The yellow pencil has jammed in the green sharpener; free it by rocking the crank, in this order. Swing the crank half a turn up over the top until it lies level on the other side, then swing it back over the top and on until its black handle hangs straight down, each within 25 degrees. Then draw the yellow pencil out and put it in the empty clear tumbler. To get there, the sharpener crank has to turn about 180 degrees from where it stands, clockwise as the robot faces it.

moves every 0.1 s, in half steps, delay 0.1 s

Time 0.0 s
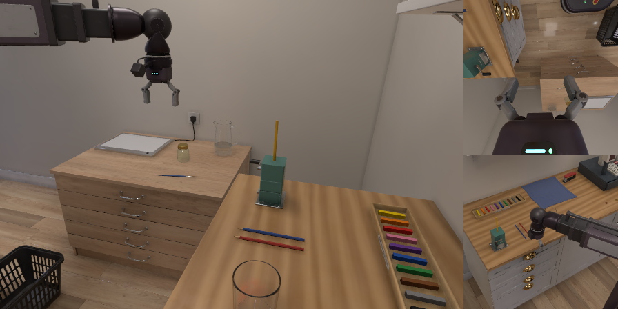C523 R455548449500600500404500527070e431500441

hold
R506500501499504498500
R511500502497510495500
R523500501496522491500
R537498501494534485500
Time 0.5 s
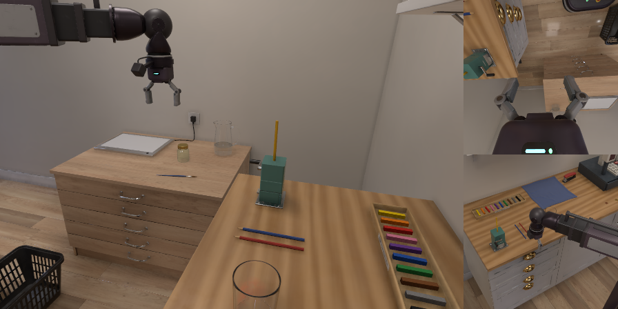C523 R458548449504600498407504535070e432500442

R547496504494540477500
R549494505496544476500
R551492506497544475500
R552490508498544472500
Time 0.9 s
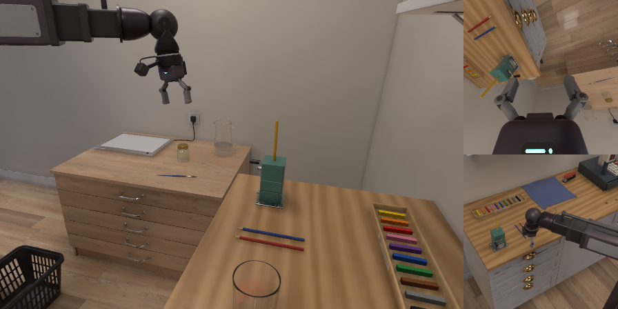C523 R469547450519598491425520563070e436500445

R552488508501544473500
R550486509504542471500
R551484511506540469500
R551482514508540470500
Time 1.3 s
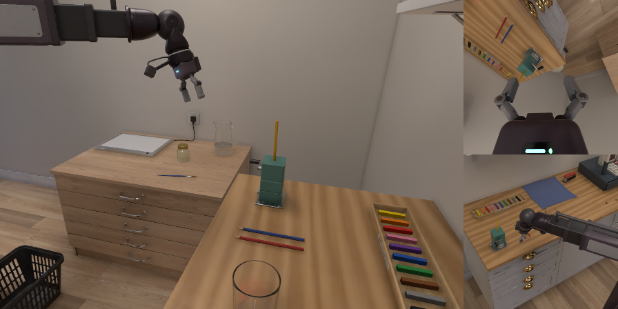C523 R480545452536592484455532583070e439500450

R550482516512540468500
R551480518513538466500
R550476519516534467500
R548474520518534466500
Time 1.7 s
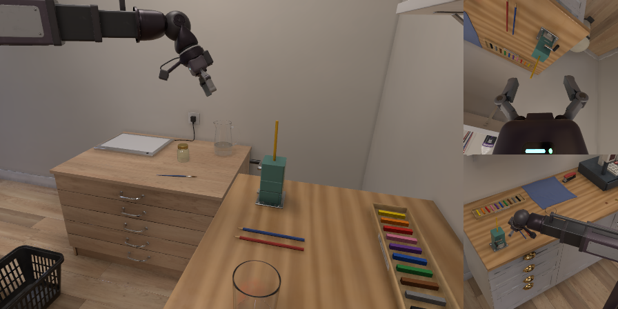C523 R492540455552583480489530595070e443500455

R548474523519532465500
R548472528522530465500
R544472528523528467500
R537474525524522471500
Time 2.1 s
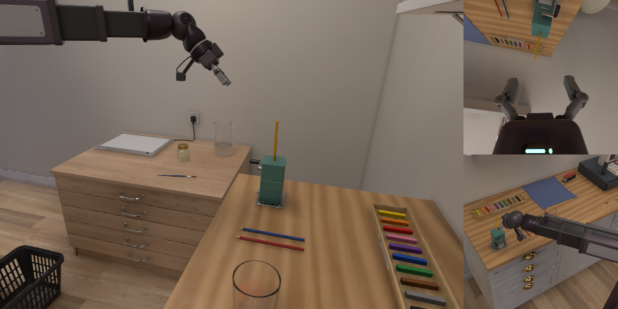C523 R502534461567571478518513598070e446500461

R528480520518516478500
R516486513511510485500
R508492509506504491500
hold
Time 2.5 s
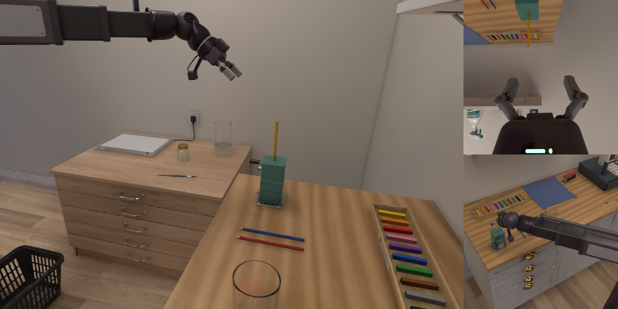C523 R506531464573565479527500596070e448500463

hold
R500500500500500500500
R500502500
R500510500e500510500
R500518500e500518500
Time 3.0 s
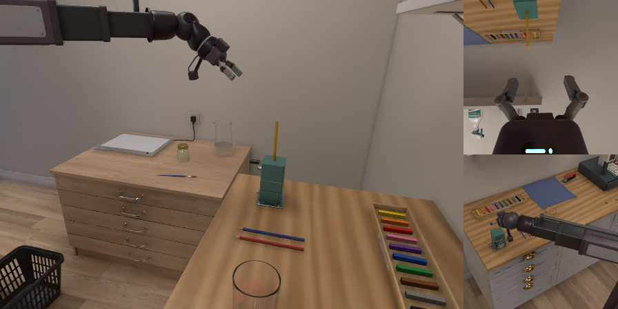C523 R506532464574564479527500596070e448501463

R500528500e500528500
R500538500e500536500
R500546500e502542499
R500552500e504544499
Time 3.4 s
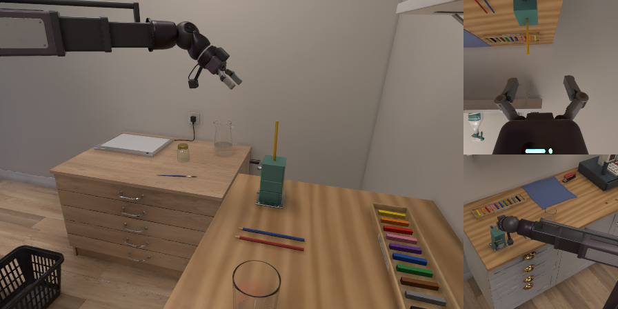C523 R506540464574565480527500596070e448508463

R500556500e504544499
R500554500e504544499
R500552500e503542501
R500552500e503544501
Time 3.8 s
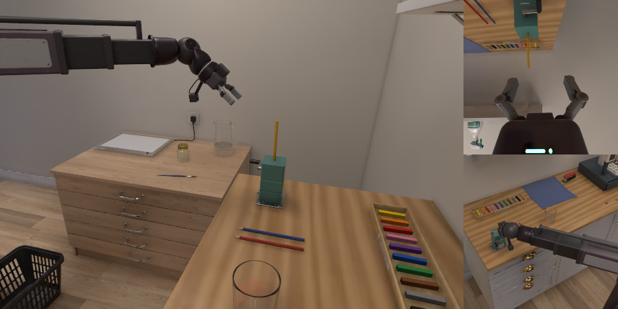C523 R506551464572566480527500596070e448518463

R500552500e500544500
R501550502e500542500
R501550502e500544500
R500550500e500542500
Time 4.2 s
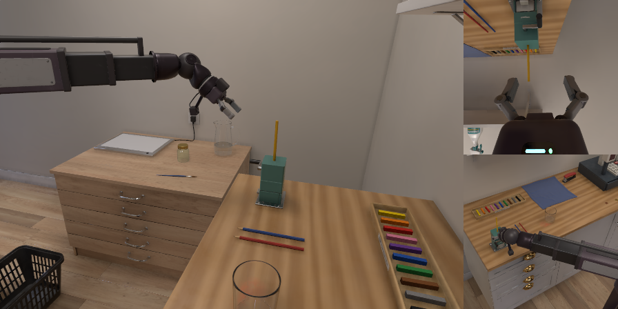C523 R506560464573566480527500596070e448528463

R500550500e500544500
R500552500e502544499
R498552501e500544500
R500550500e500544500
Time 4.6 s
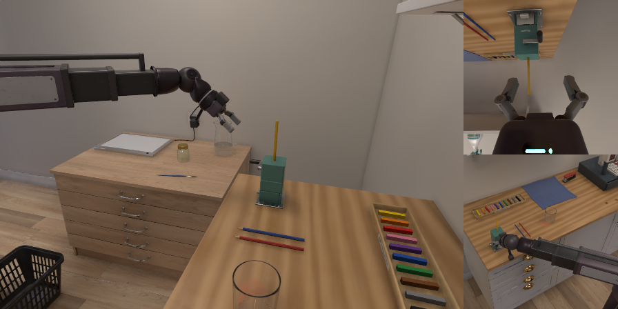C523 R506571464572566480527500596070e448538463

R500552500e502544499
R500552500e502544499
R500552500e500544500
R500550500e500544500
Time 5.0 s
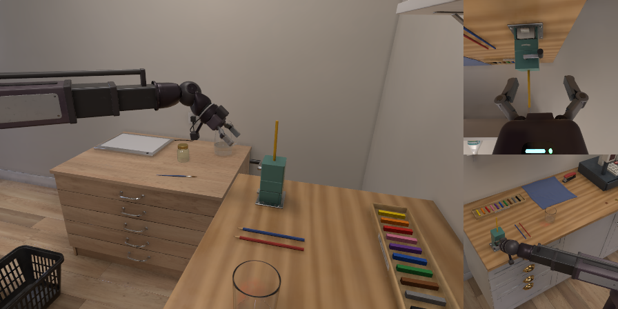C523 R506581464572566480527500596070e448548463

R500552500e500544500
R500552500e500542500
R500548500e500544500
R500540500e496544501
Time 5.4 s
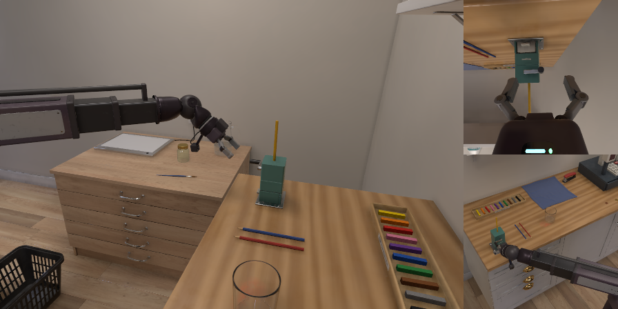C523 R506590464573566480527500596070e448558463

R498528501e496534501
R498516501e498518501
hold
hold
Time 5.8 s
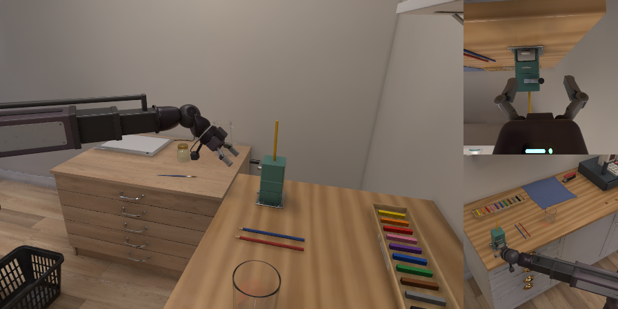C523 R506595464574564479527500596070e447563463

R503498501500500500462
R513500498
R524500493
R538500488
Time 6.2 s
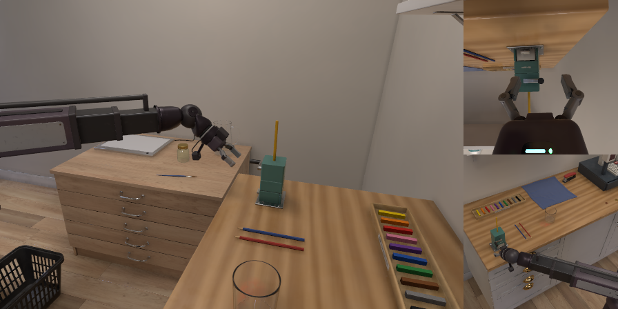C523 R509595463574564479527500596052e450563463

R547500487500498500500
R548500489
R539500490
R527500493
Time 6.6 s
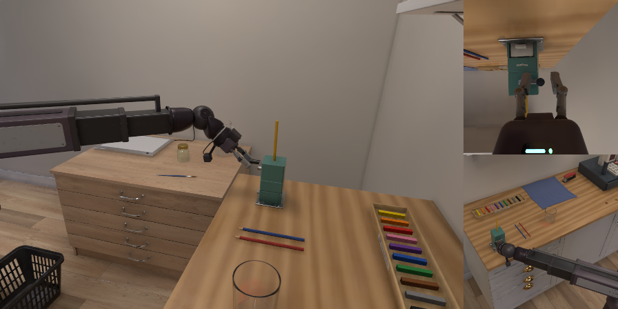C523 R519595461574564480526500597032e459563461

R517500496
hold
hold
R500498500500500500476
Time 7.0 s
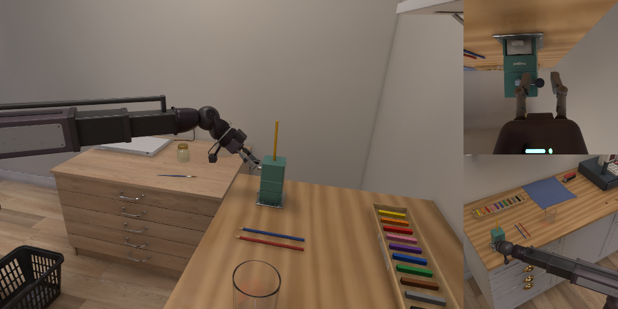C523 R521595460574565480526500597032e462563460

hold
hold
R500500500
hold
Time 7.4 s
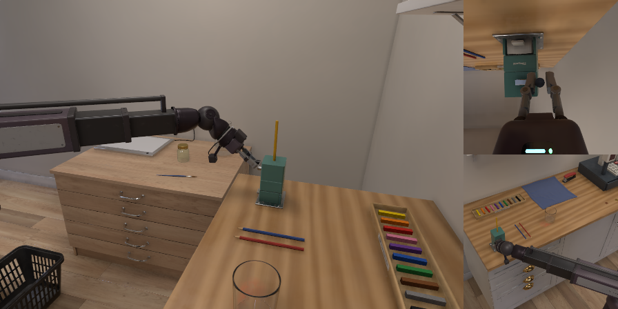C523 R521595460574564480526500597013e462563460

hold
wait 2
R501492502498500494500
R500482500498500487500
R500472493496498481500
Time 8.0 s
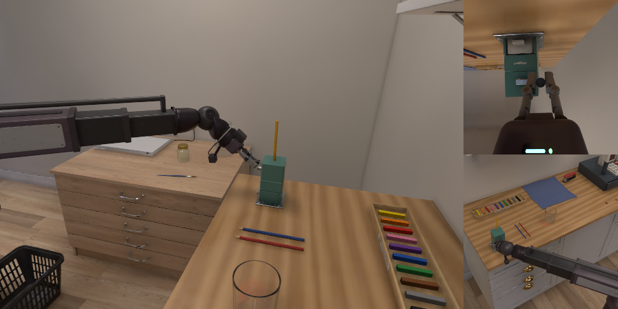C523 R521594460575562479527500596013e460563460

R498464487493498476500
R495464479492500478500
R493470473494500480500
R492478467495502486500
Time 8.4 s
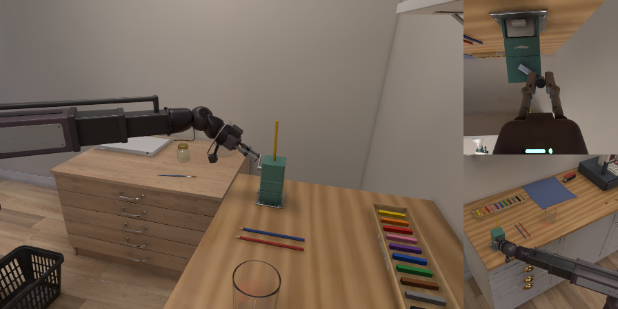C523 R520587457584549478526499597014e455563457

R491484462496500491500
R490492461
R490502461498502501500
R491510462500502507500
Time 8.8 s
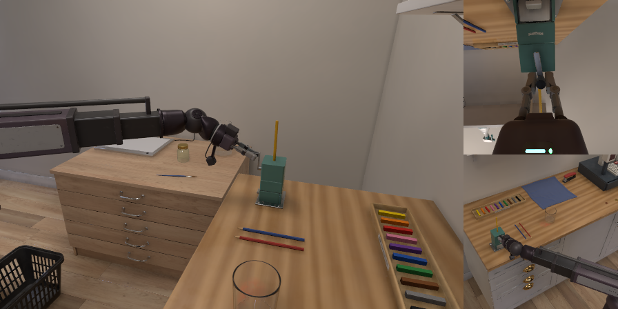C523 R518584449587544478525499597014e452563451

R489518464501500512500
R491526470504500517500
R492532474505502521500
R495536482504502524500
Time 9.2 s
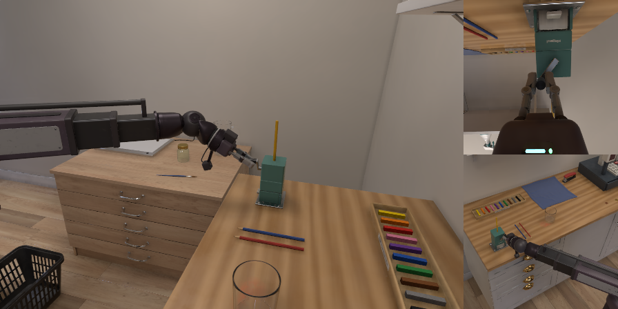C523 R516589442583552479525499597013e452563445

R496536488505500525500
R498530494505500521500
R499520498503500515500
R500510500
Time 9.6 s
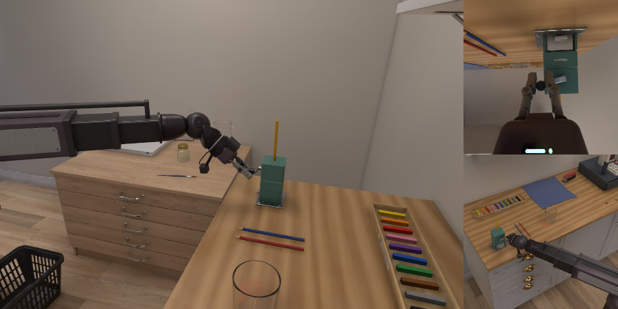C523 R515595440573565481526500597013e456563442

hold
R501502502
hold
R501500502
R501492502498500494500
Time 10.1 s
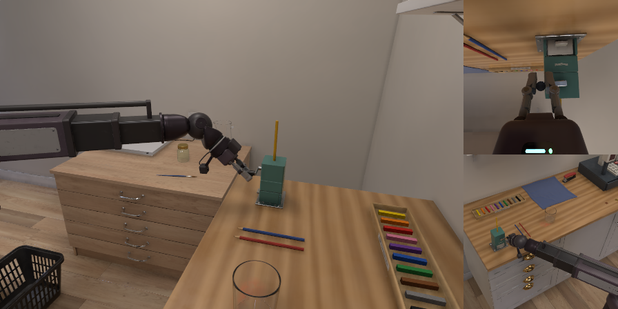C523 R515596440572567481526500597012e456563442

R502482503495500486500
R505470507494500477500
R505460514493500473500
R508462522495500475500
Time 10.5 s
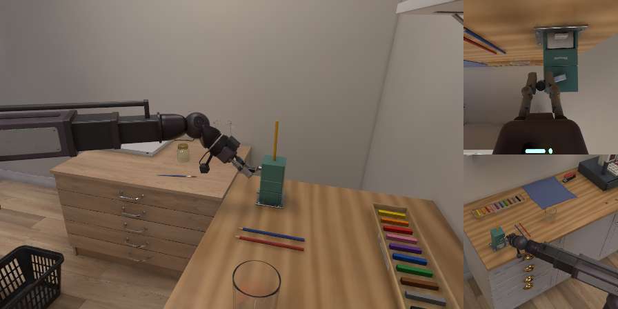C523 R516591441579557478526500596013e453563445

R508466529495498479500
R509474535497498482500
R509484538499500488500
R510496539501500497500
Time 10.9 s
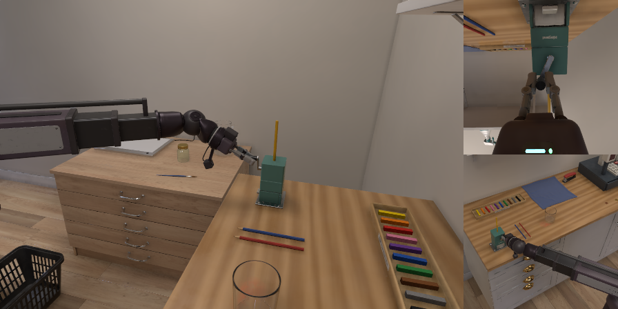C523 R518585448586545476526500596013e452563451

R510506542502498503500
R510516542504498509500
R509524538505500514500
R507532532506500520500
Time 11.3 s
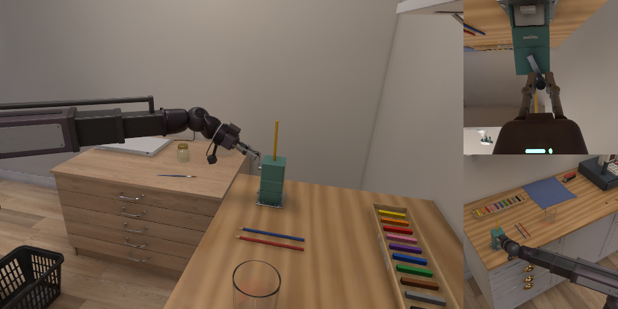C523 R520587456584549477526500596013e456563458

R505538525507498524500
R503544518508498529500
R500546510510500532500
R498546501512500535500
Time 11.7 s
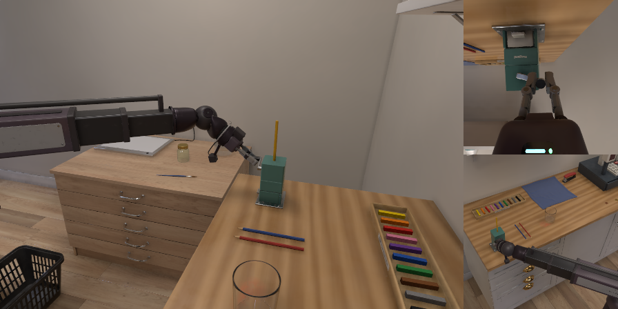C523 R521595460574564479526501596013e462563460

R494544492512500538500
R493540483509500535500
R492532474508498529500
R490524468506498523500
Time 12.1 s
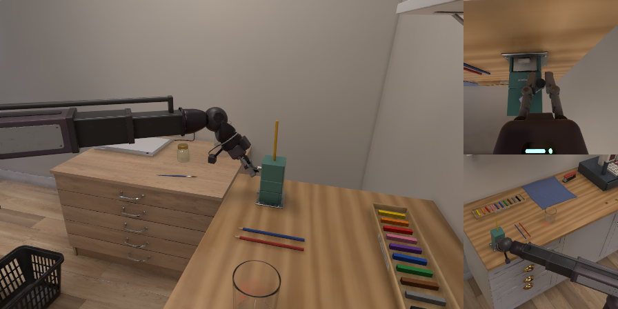C523 R520603457556582485526500596013e470563455

R489514464505500514500
R490506468503500508500
R494500477501500502523
R496498488500500500500
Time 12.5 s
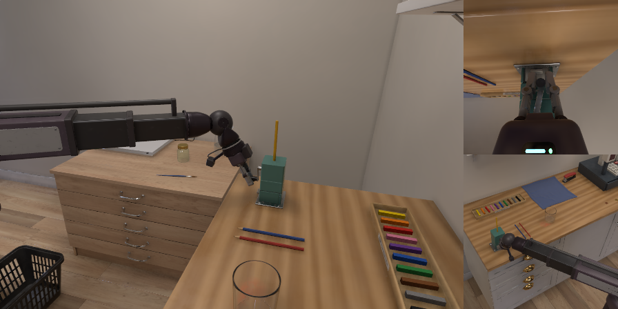C523 R518606451548587487526500597013e470563449

hold
hold
hold
R500500500
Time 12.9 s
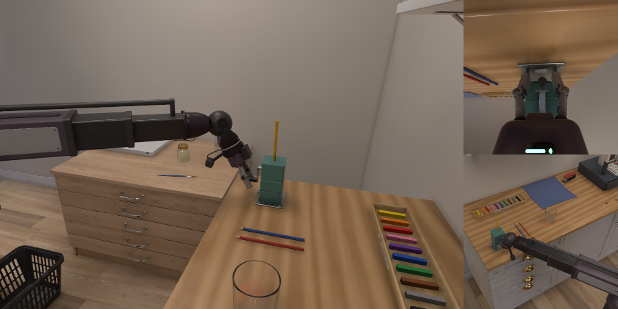C523 R518605450548587487526500597036e470563449

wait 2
R500498500
R500488500e500490500
R500476500e500476500
R500464500e500464500
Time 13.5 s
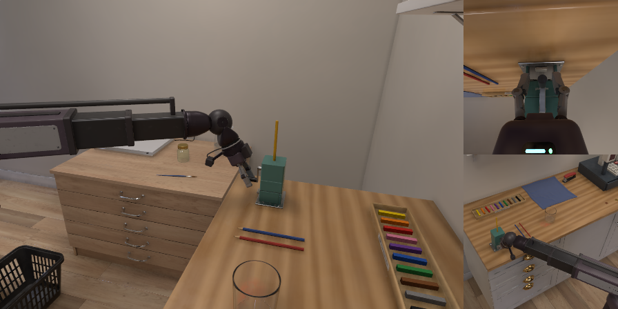C523 R518603450548587487526500597036e470561449

R500454500e497458499
R500444500e494456502
R500442500e494456502
R500446500e498456501
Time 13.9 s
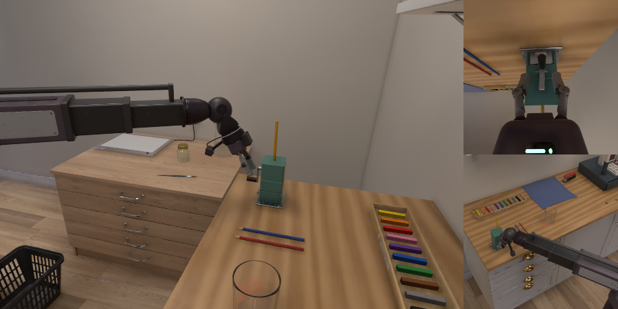C523 R518593450550586487526500597036e469551449

R500446500e498456501
R500448500e500456500
R500446500e498458501
R500448500e500456500
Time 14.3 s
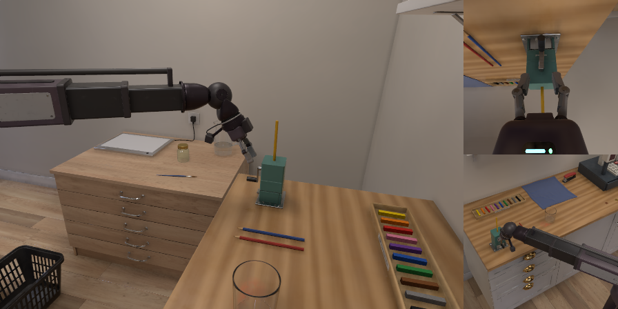C523 R518583450549586487526500597036e469541449

R500448500e498456501
R500448500e500456500
R500446500e498456501
R500446500e498456501
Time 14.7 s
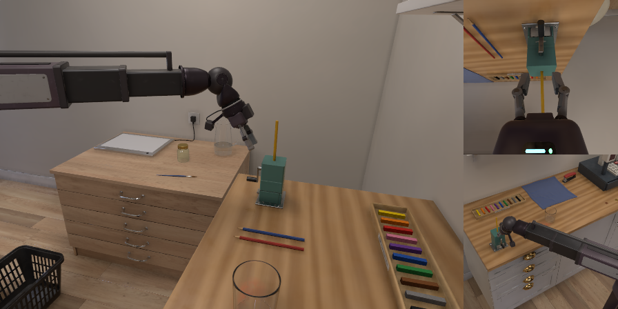C523 R518573450549586487526500597036e469531449

R500448500e500456500
R501456502e503456501
R501466502e504464499
R500482500e502482499
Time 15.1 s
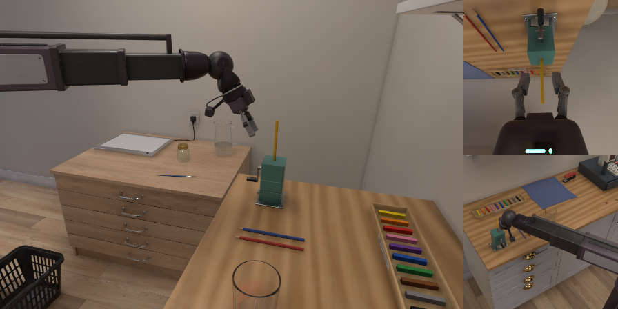C523 R518564450548587487526500597036e470521449

hold
hold
hold
hold
R513502498499500503500
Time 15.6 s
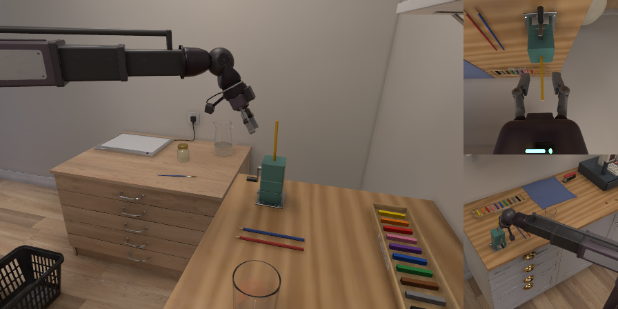C523 R518563450548587487526500597036e470521449

R528506495502500506500
R545512491504500512500
R553514488505500518500
R553510488503498515500
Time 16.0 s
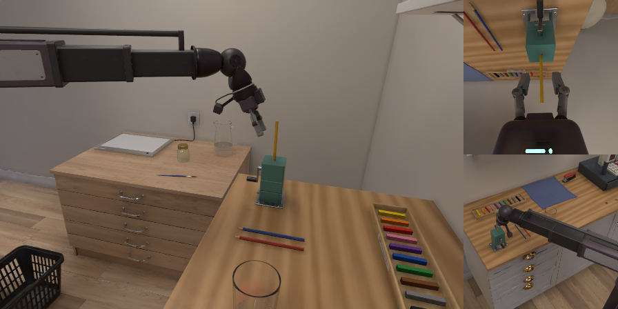C523 R526565448540591489526500597036e482521446

R545504488
R532502493501500502500
R519500496
hold
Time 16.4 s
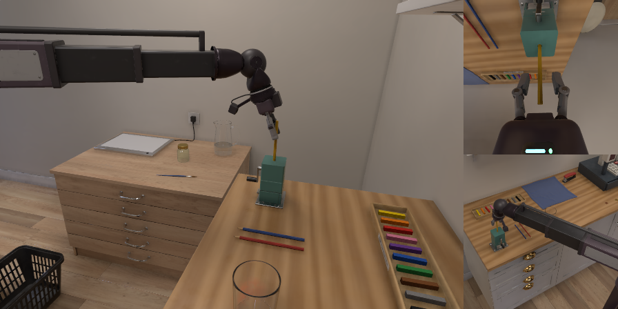C523 R534566446537592490525500597036e491521445

R502500499
R500500500500500500464
hold
hold
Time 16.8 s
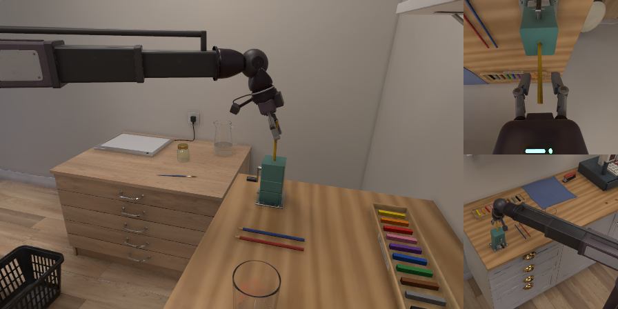C523 R534566446537592490525500597025e492521444

hold
hold
hold
hold
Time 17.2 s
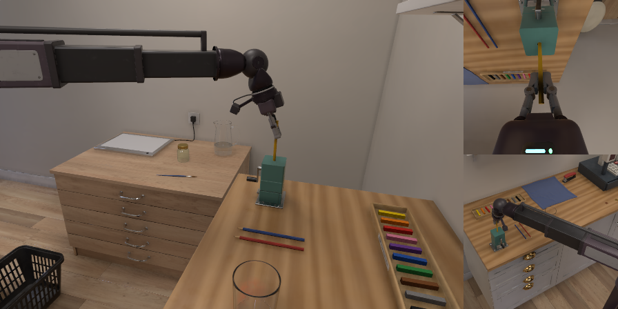C523 R534566446537592490525500597006e492521444

hold
R500496500
R500484500e500484500
R500466500e498468501
R500452500e498458501
R500446500e497456502
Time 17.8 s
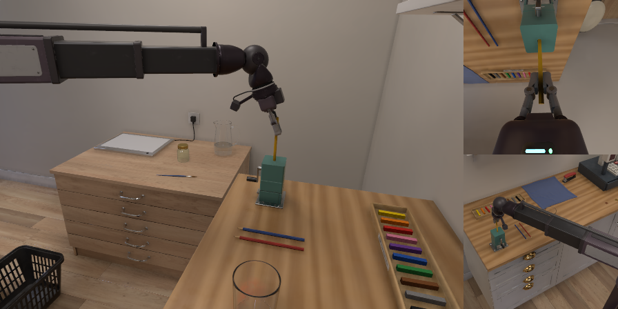C523 R534561446537592490525500597006e491515444

R500446500e497456502
R500452500e500458500
R500464500e503464501
hold
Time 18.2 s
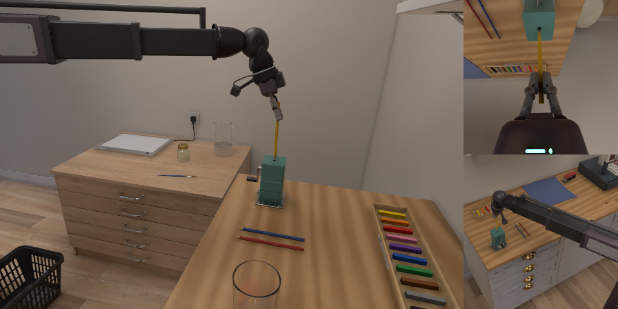C523 R534551446538592490525500597006e491505444

hold
hold
hold
R498500487
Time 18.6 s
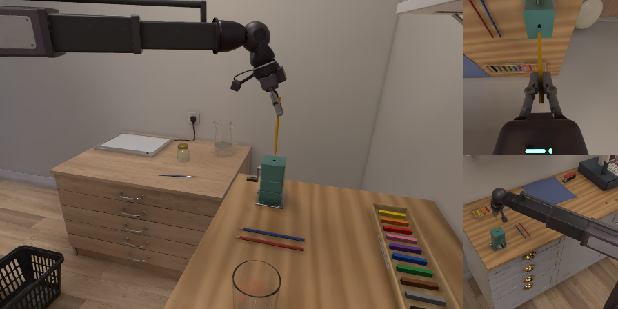C523 R534550446537592490525500597006e492505444

R496500469
R492500440
R491500416
R489500403499500503500
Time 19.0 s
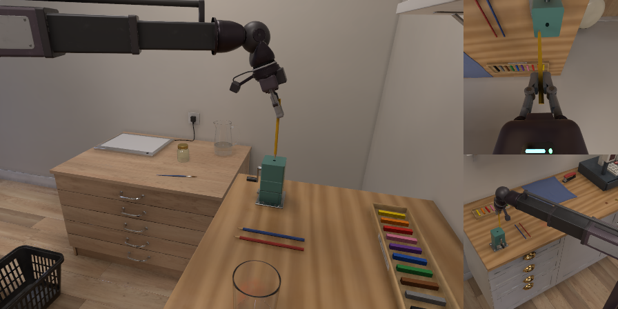C523 R533550436537592491525500597006e490505433

R490502400501502504500
R490504400502502506500
R490504400500502507500
R488504399501502509500
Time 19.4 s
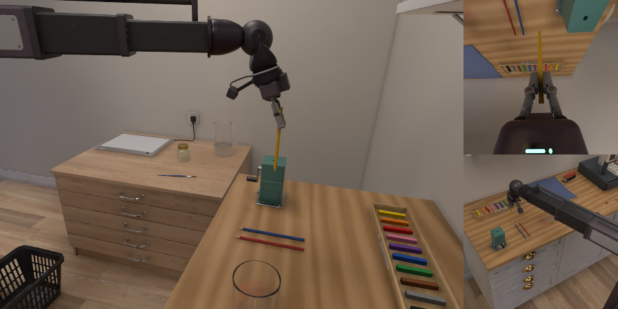C523 R530551414534594491526500597006e489505414

R488504399501502509500
R488506399502504511500
R490506400502504511500
R490504400502502511500
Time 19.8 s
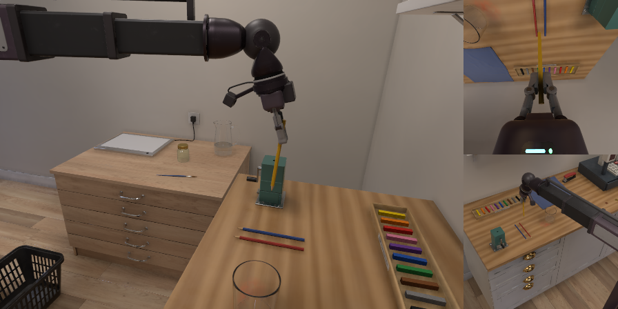C523 R528552392527596492528500596006e490505394

R490504400502502511500
R488504399502504511500
R488504401502504511500
R490502400501502509500
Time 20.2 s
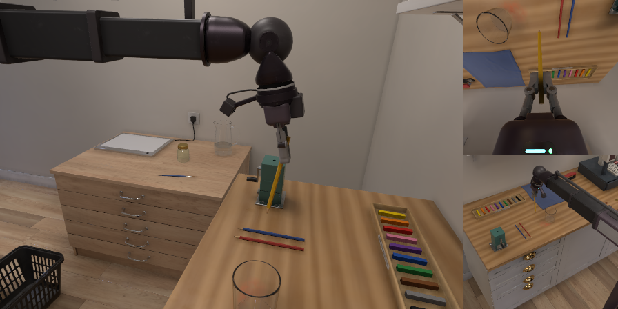C523 R525553369519598494530499595006e491505373

R491502402500502507500
R489500410
R491500424499500503500
R495500447
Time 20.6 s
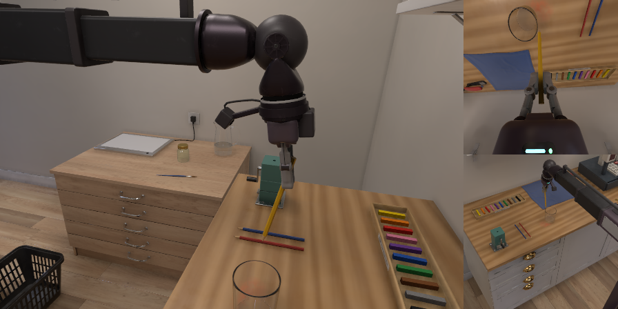C523 R523553348515599495531500595006e491505356

R497500468
R498500487500500500500
hold
hold
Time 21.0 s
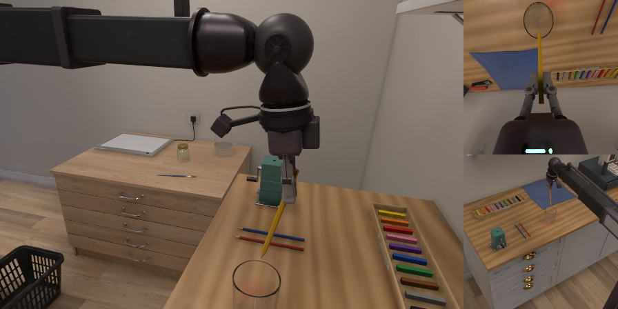C523 R522553342514599495531500595006e491505352

hold
R501508502e500508500
R501520502e500522500
R500536500e500534500
R500548500e502542499
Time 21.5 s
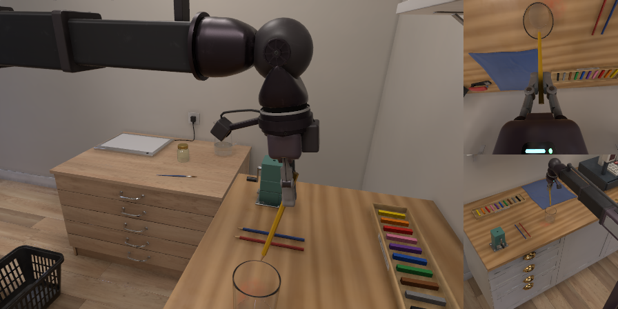C523 R522556342514599495531500595006e491509352

R500556500e502544499
R500556500e502544499
R500556500e500544500
R500554500e500542500
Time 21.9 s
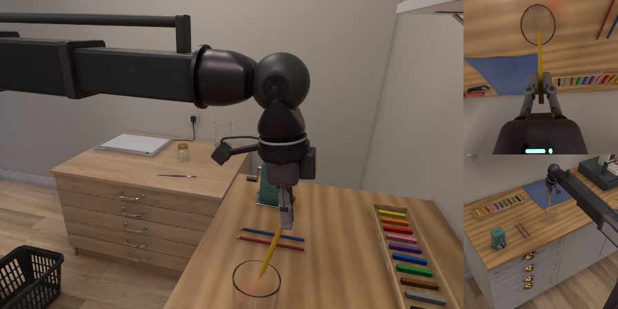C523 R522567342514599496531500595006e491519352

R500556500e500542500
R500556500e500542500
R501554502e500542500
R499550503e498542501
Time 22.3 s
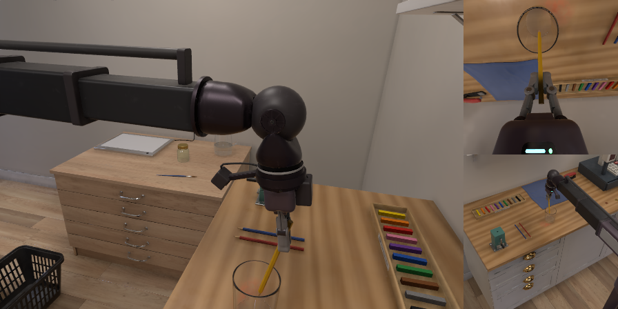C523 R522577342514599496531500595006e491529351

R498540501e497540502
R500522500e497524499
hold
hold
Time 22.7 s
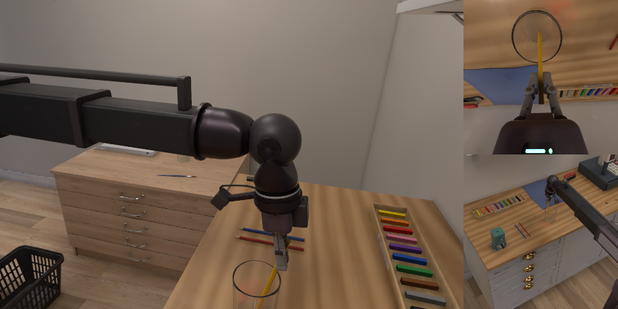C523 R522583342514599495531500595006e491535352

R500500500
hold
R500500500500500500534
hold
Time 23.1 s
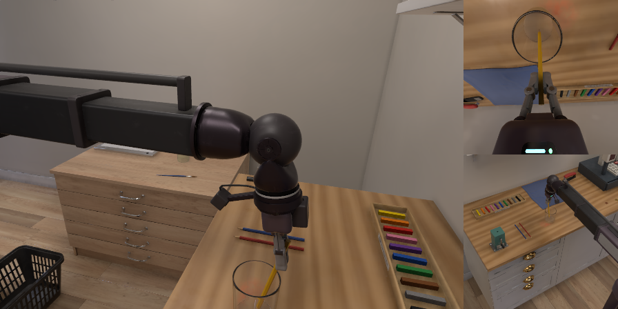C523 R522583342514599495531500595006e491535352

hold
hold
hold
hold
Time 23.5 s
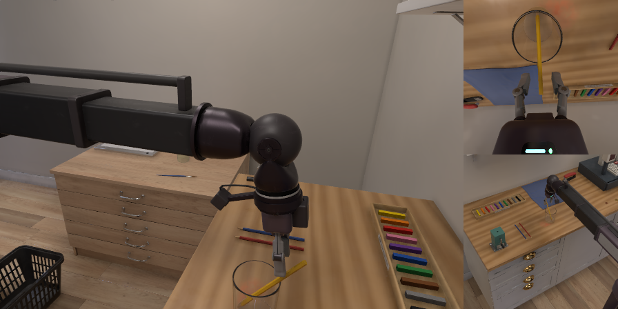C523 R522583342514599495531500595040e491535352

hold
R489500505499500498500
R472500509498500494500
R457496515495500486500
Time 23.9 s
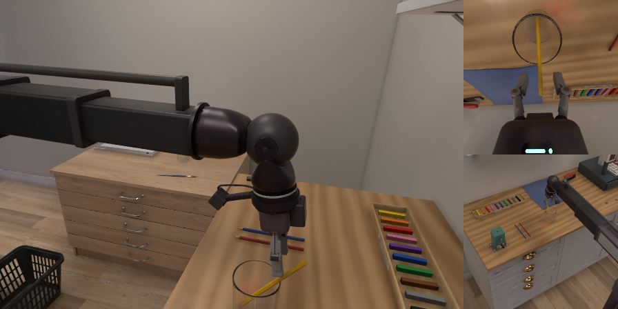C523 R519583343516599495531500595040e487535353

R445490519493500476500
R440482519490500468500
R444478517489500466500
R445478519490500468500
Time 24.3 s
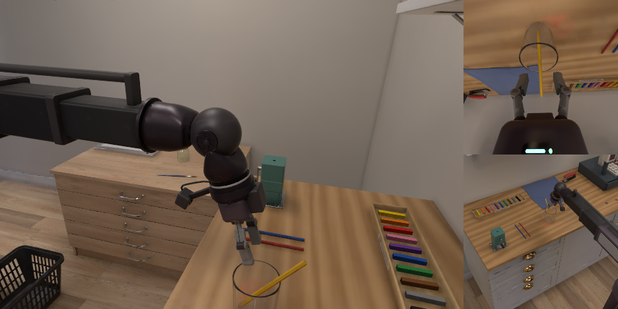C523 R507580347536592488531500595040e465535360

R443478520490500471500
R449480518492500478500
R462490512496500488500
R480496506
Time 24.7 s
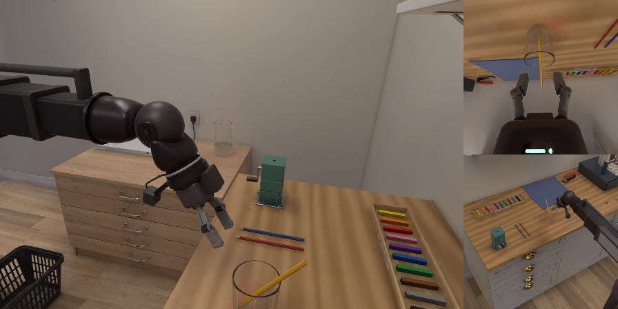C523 R496576351551584483531500595040e448535366

hold
hold
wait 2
R498500501
hold
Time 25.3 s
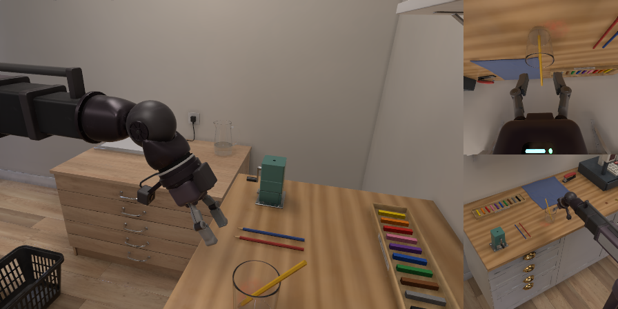C523 R496576351551584483531500595040e447535366

hold
hold
hold
hold
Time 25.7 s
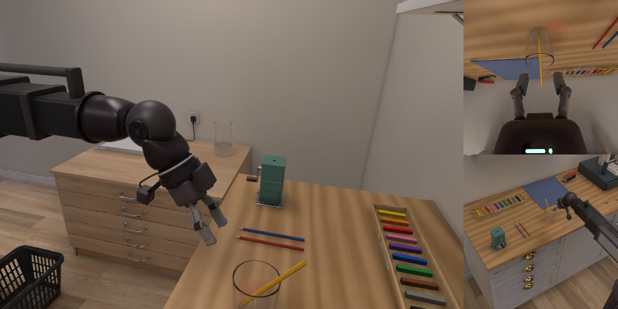C523 R496576351551584483531500595040e447535367

hold
hold
hold
hold
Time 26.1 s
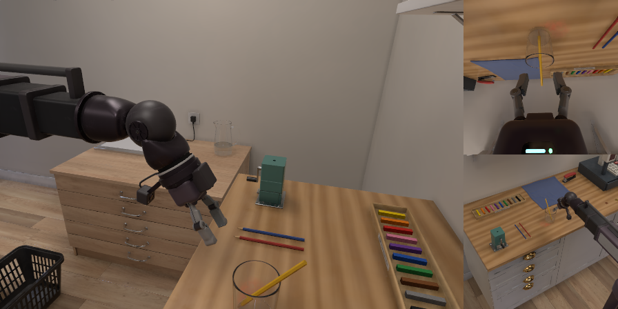C523 R496576351551584483531500595040e447535367

done
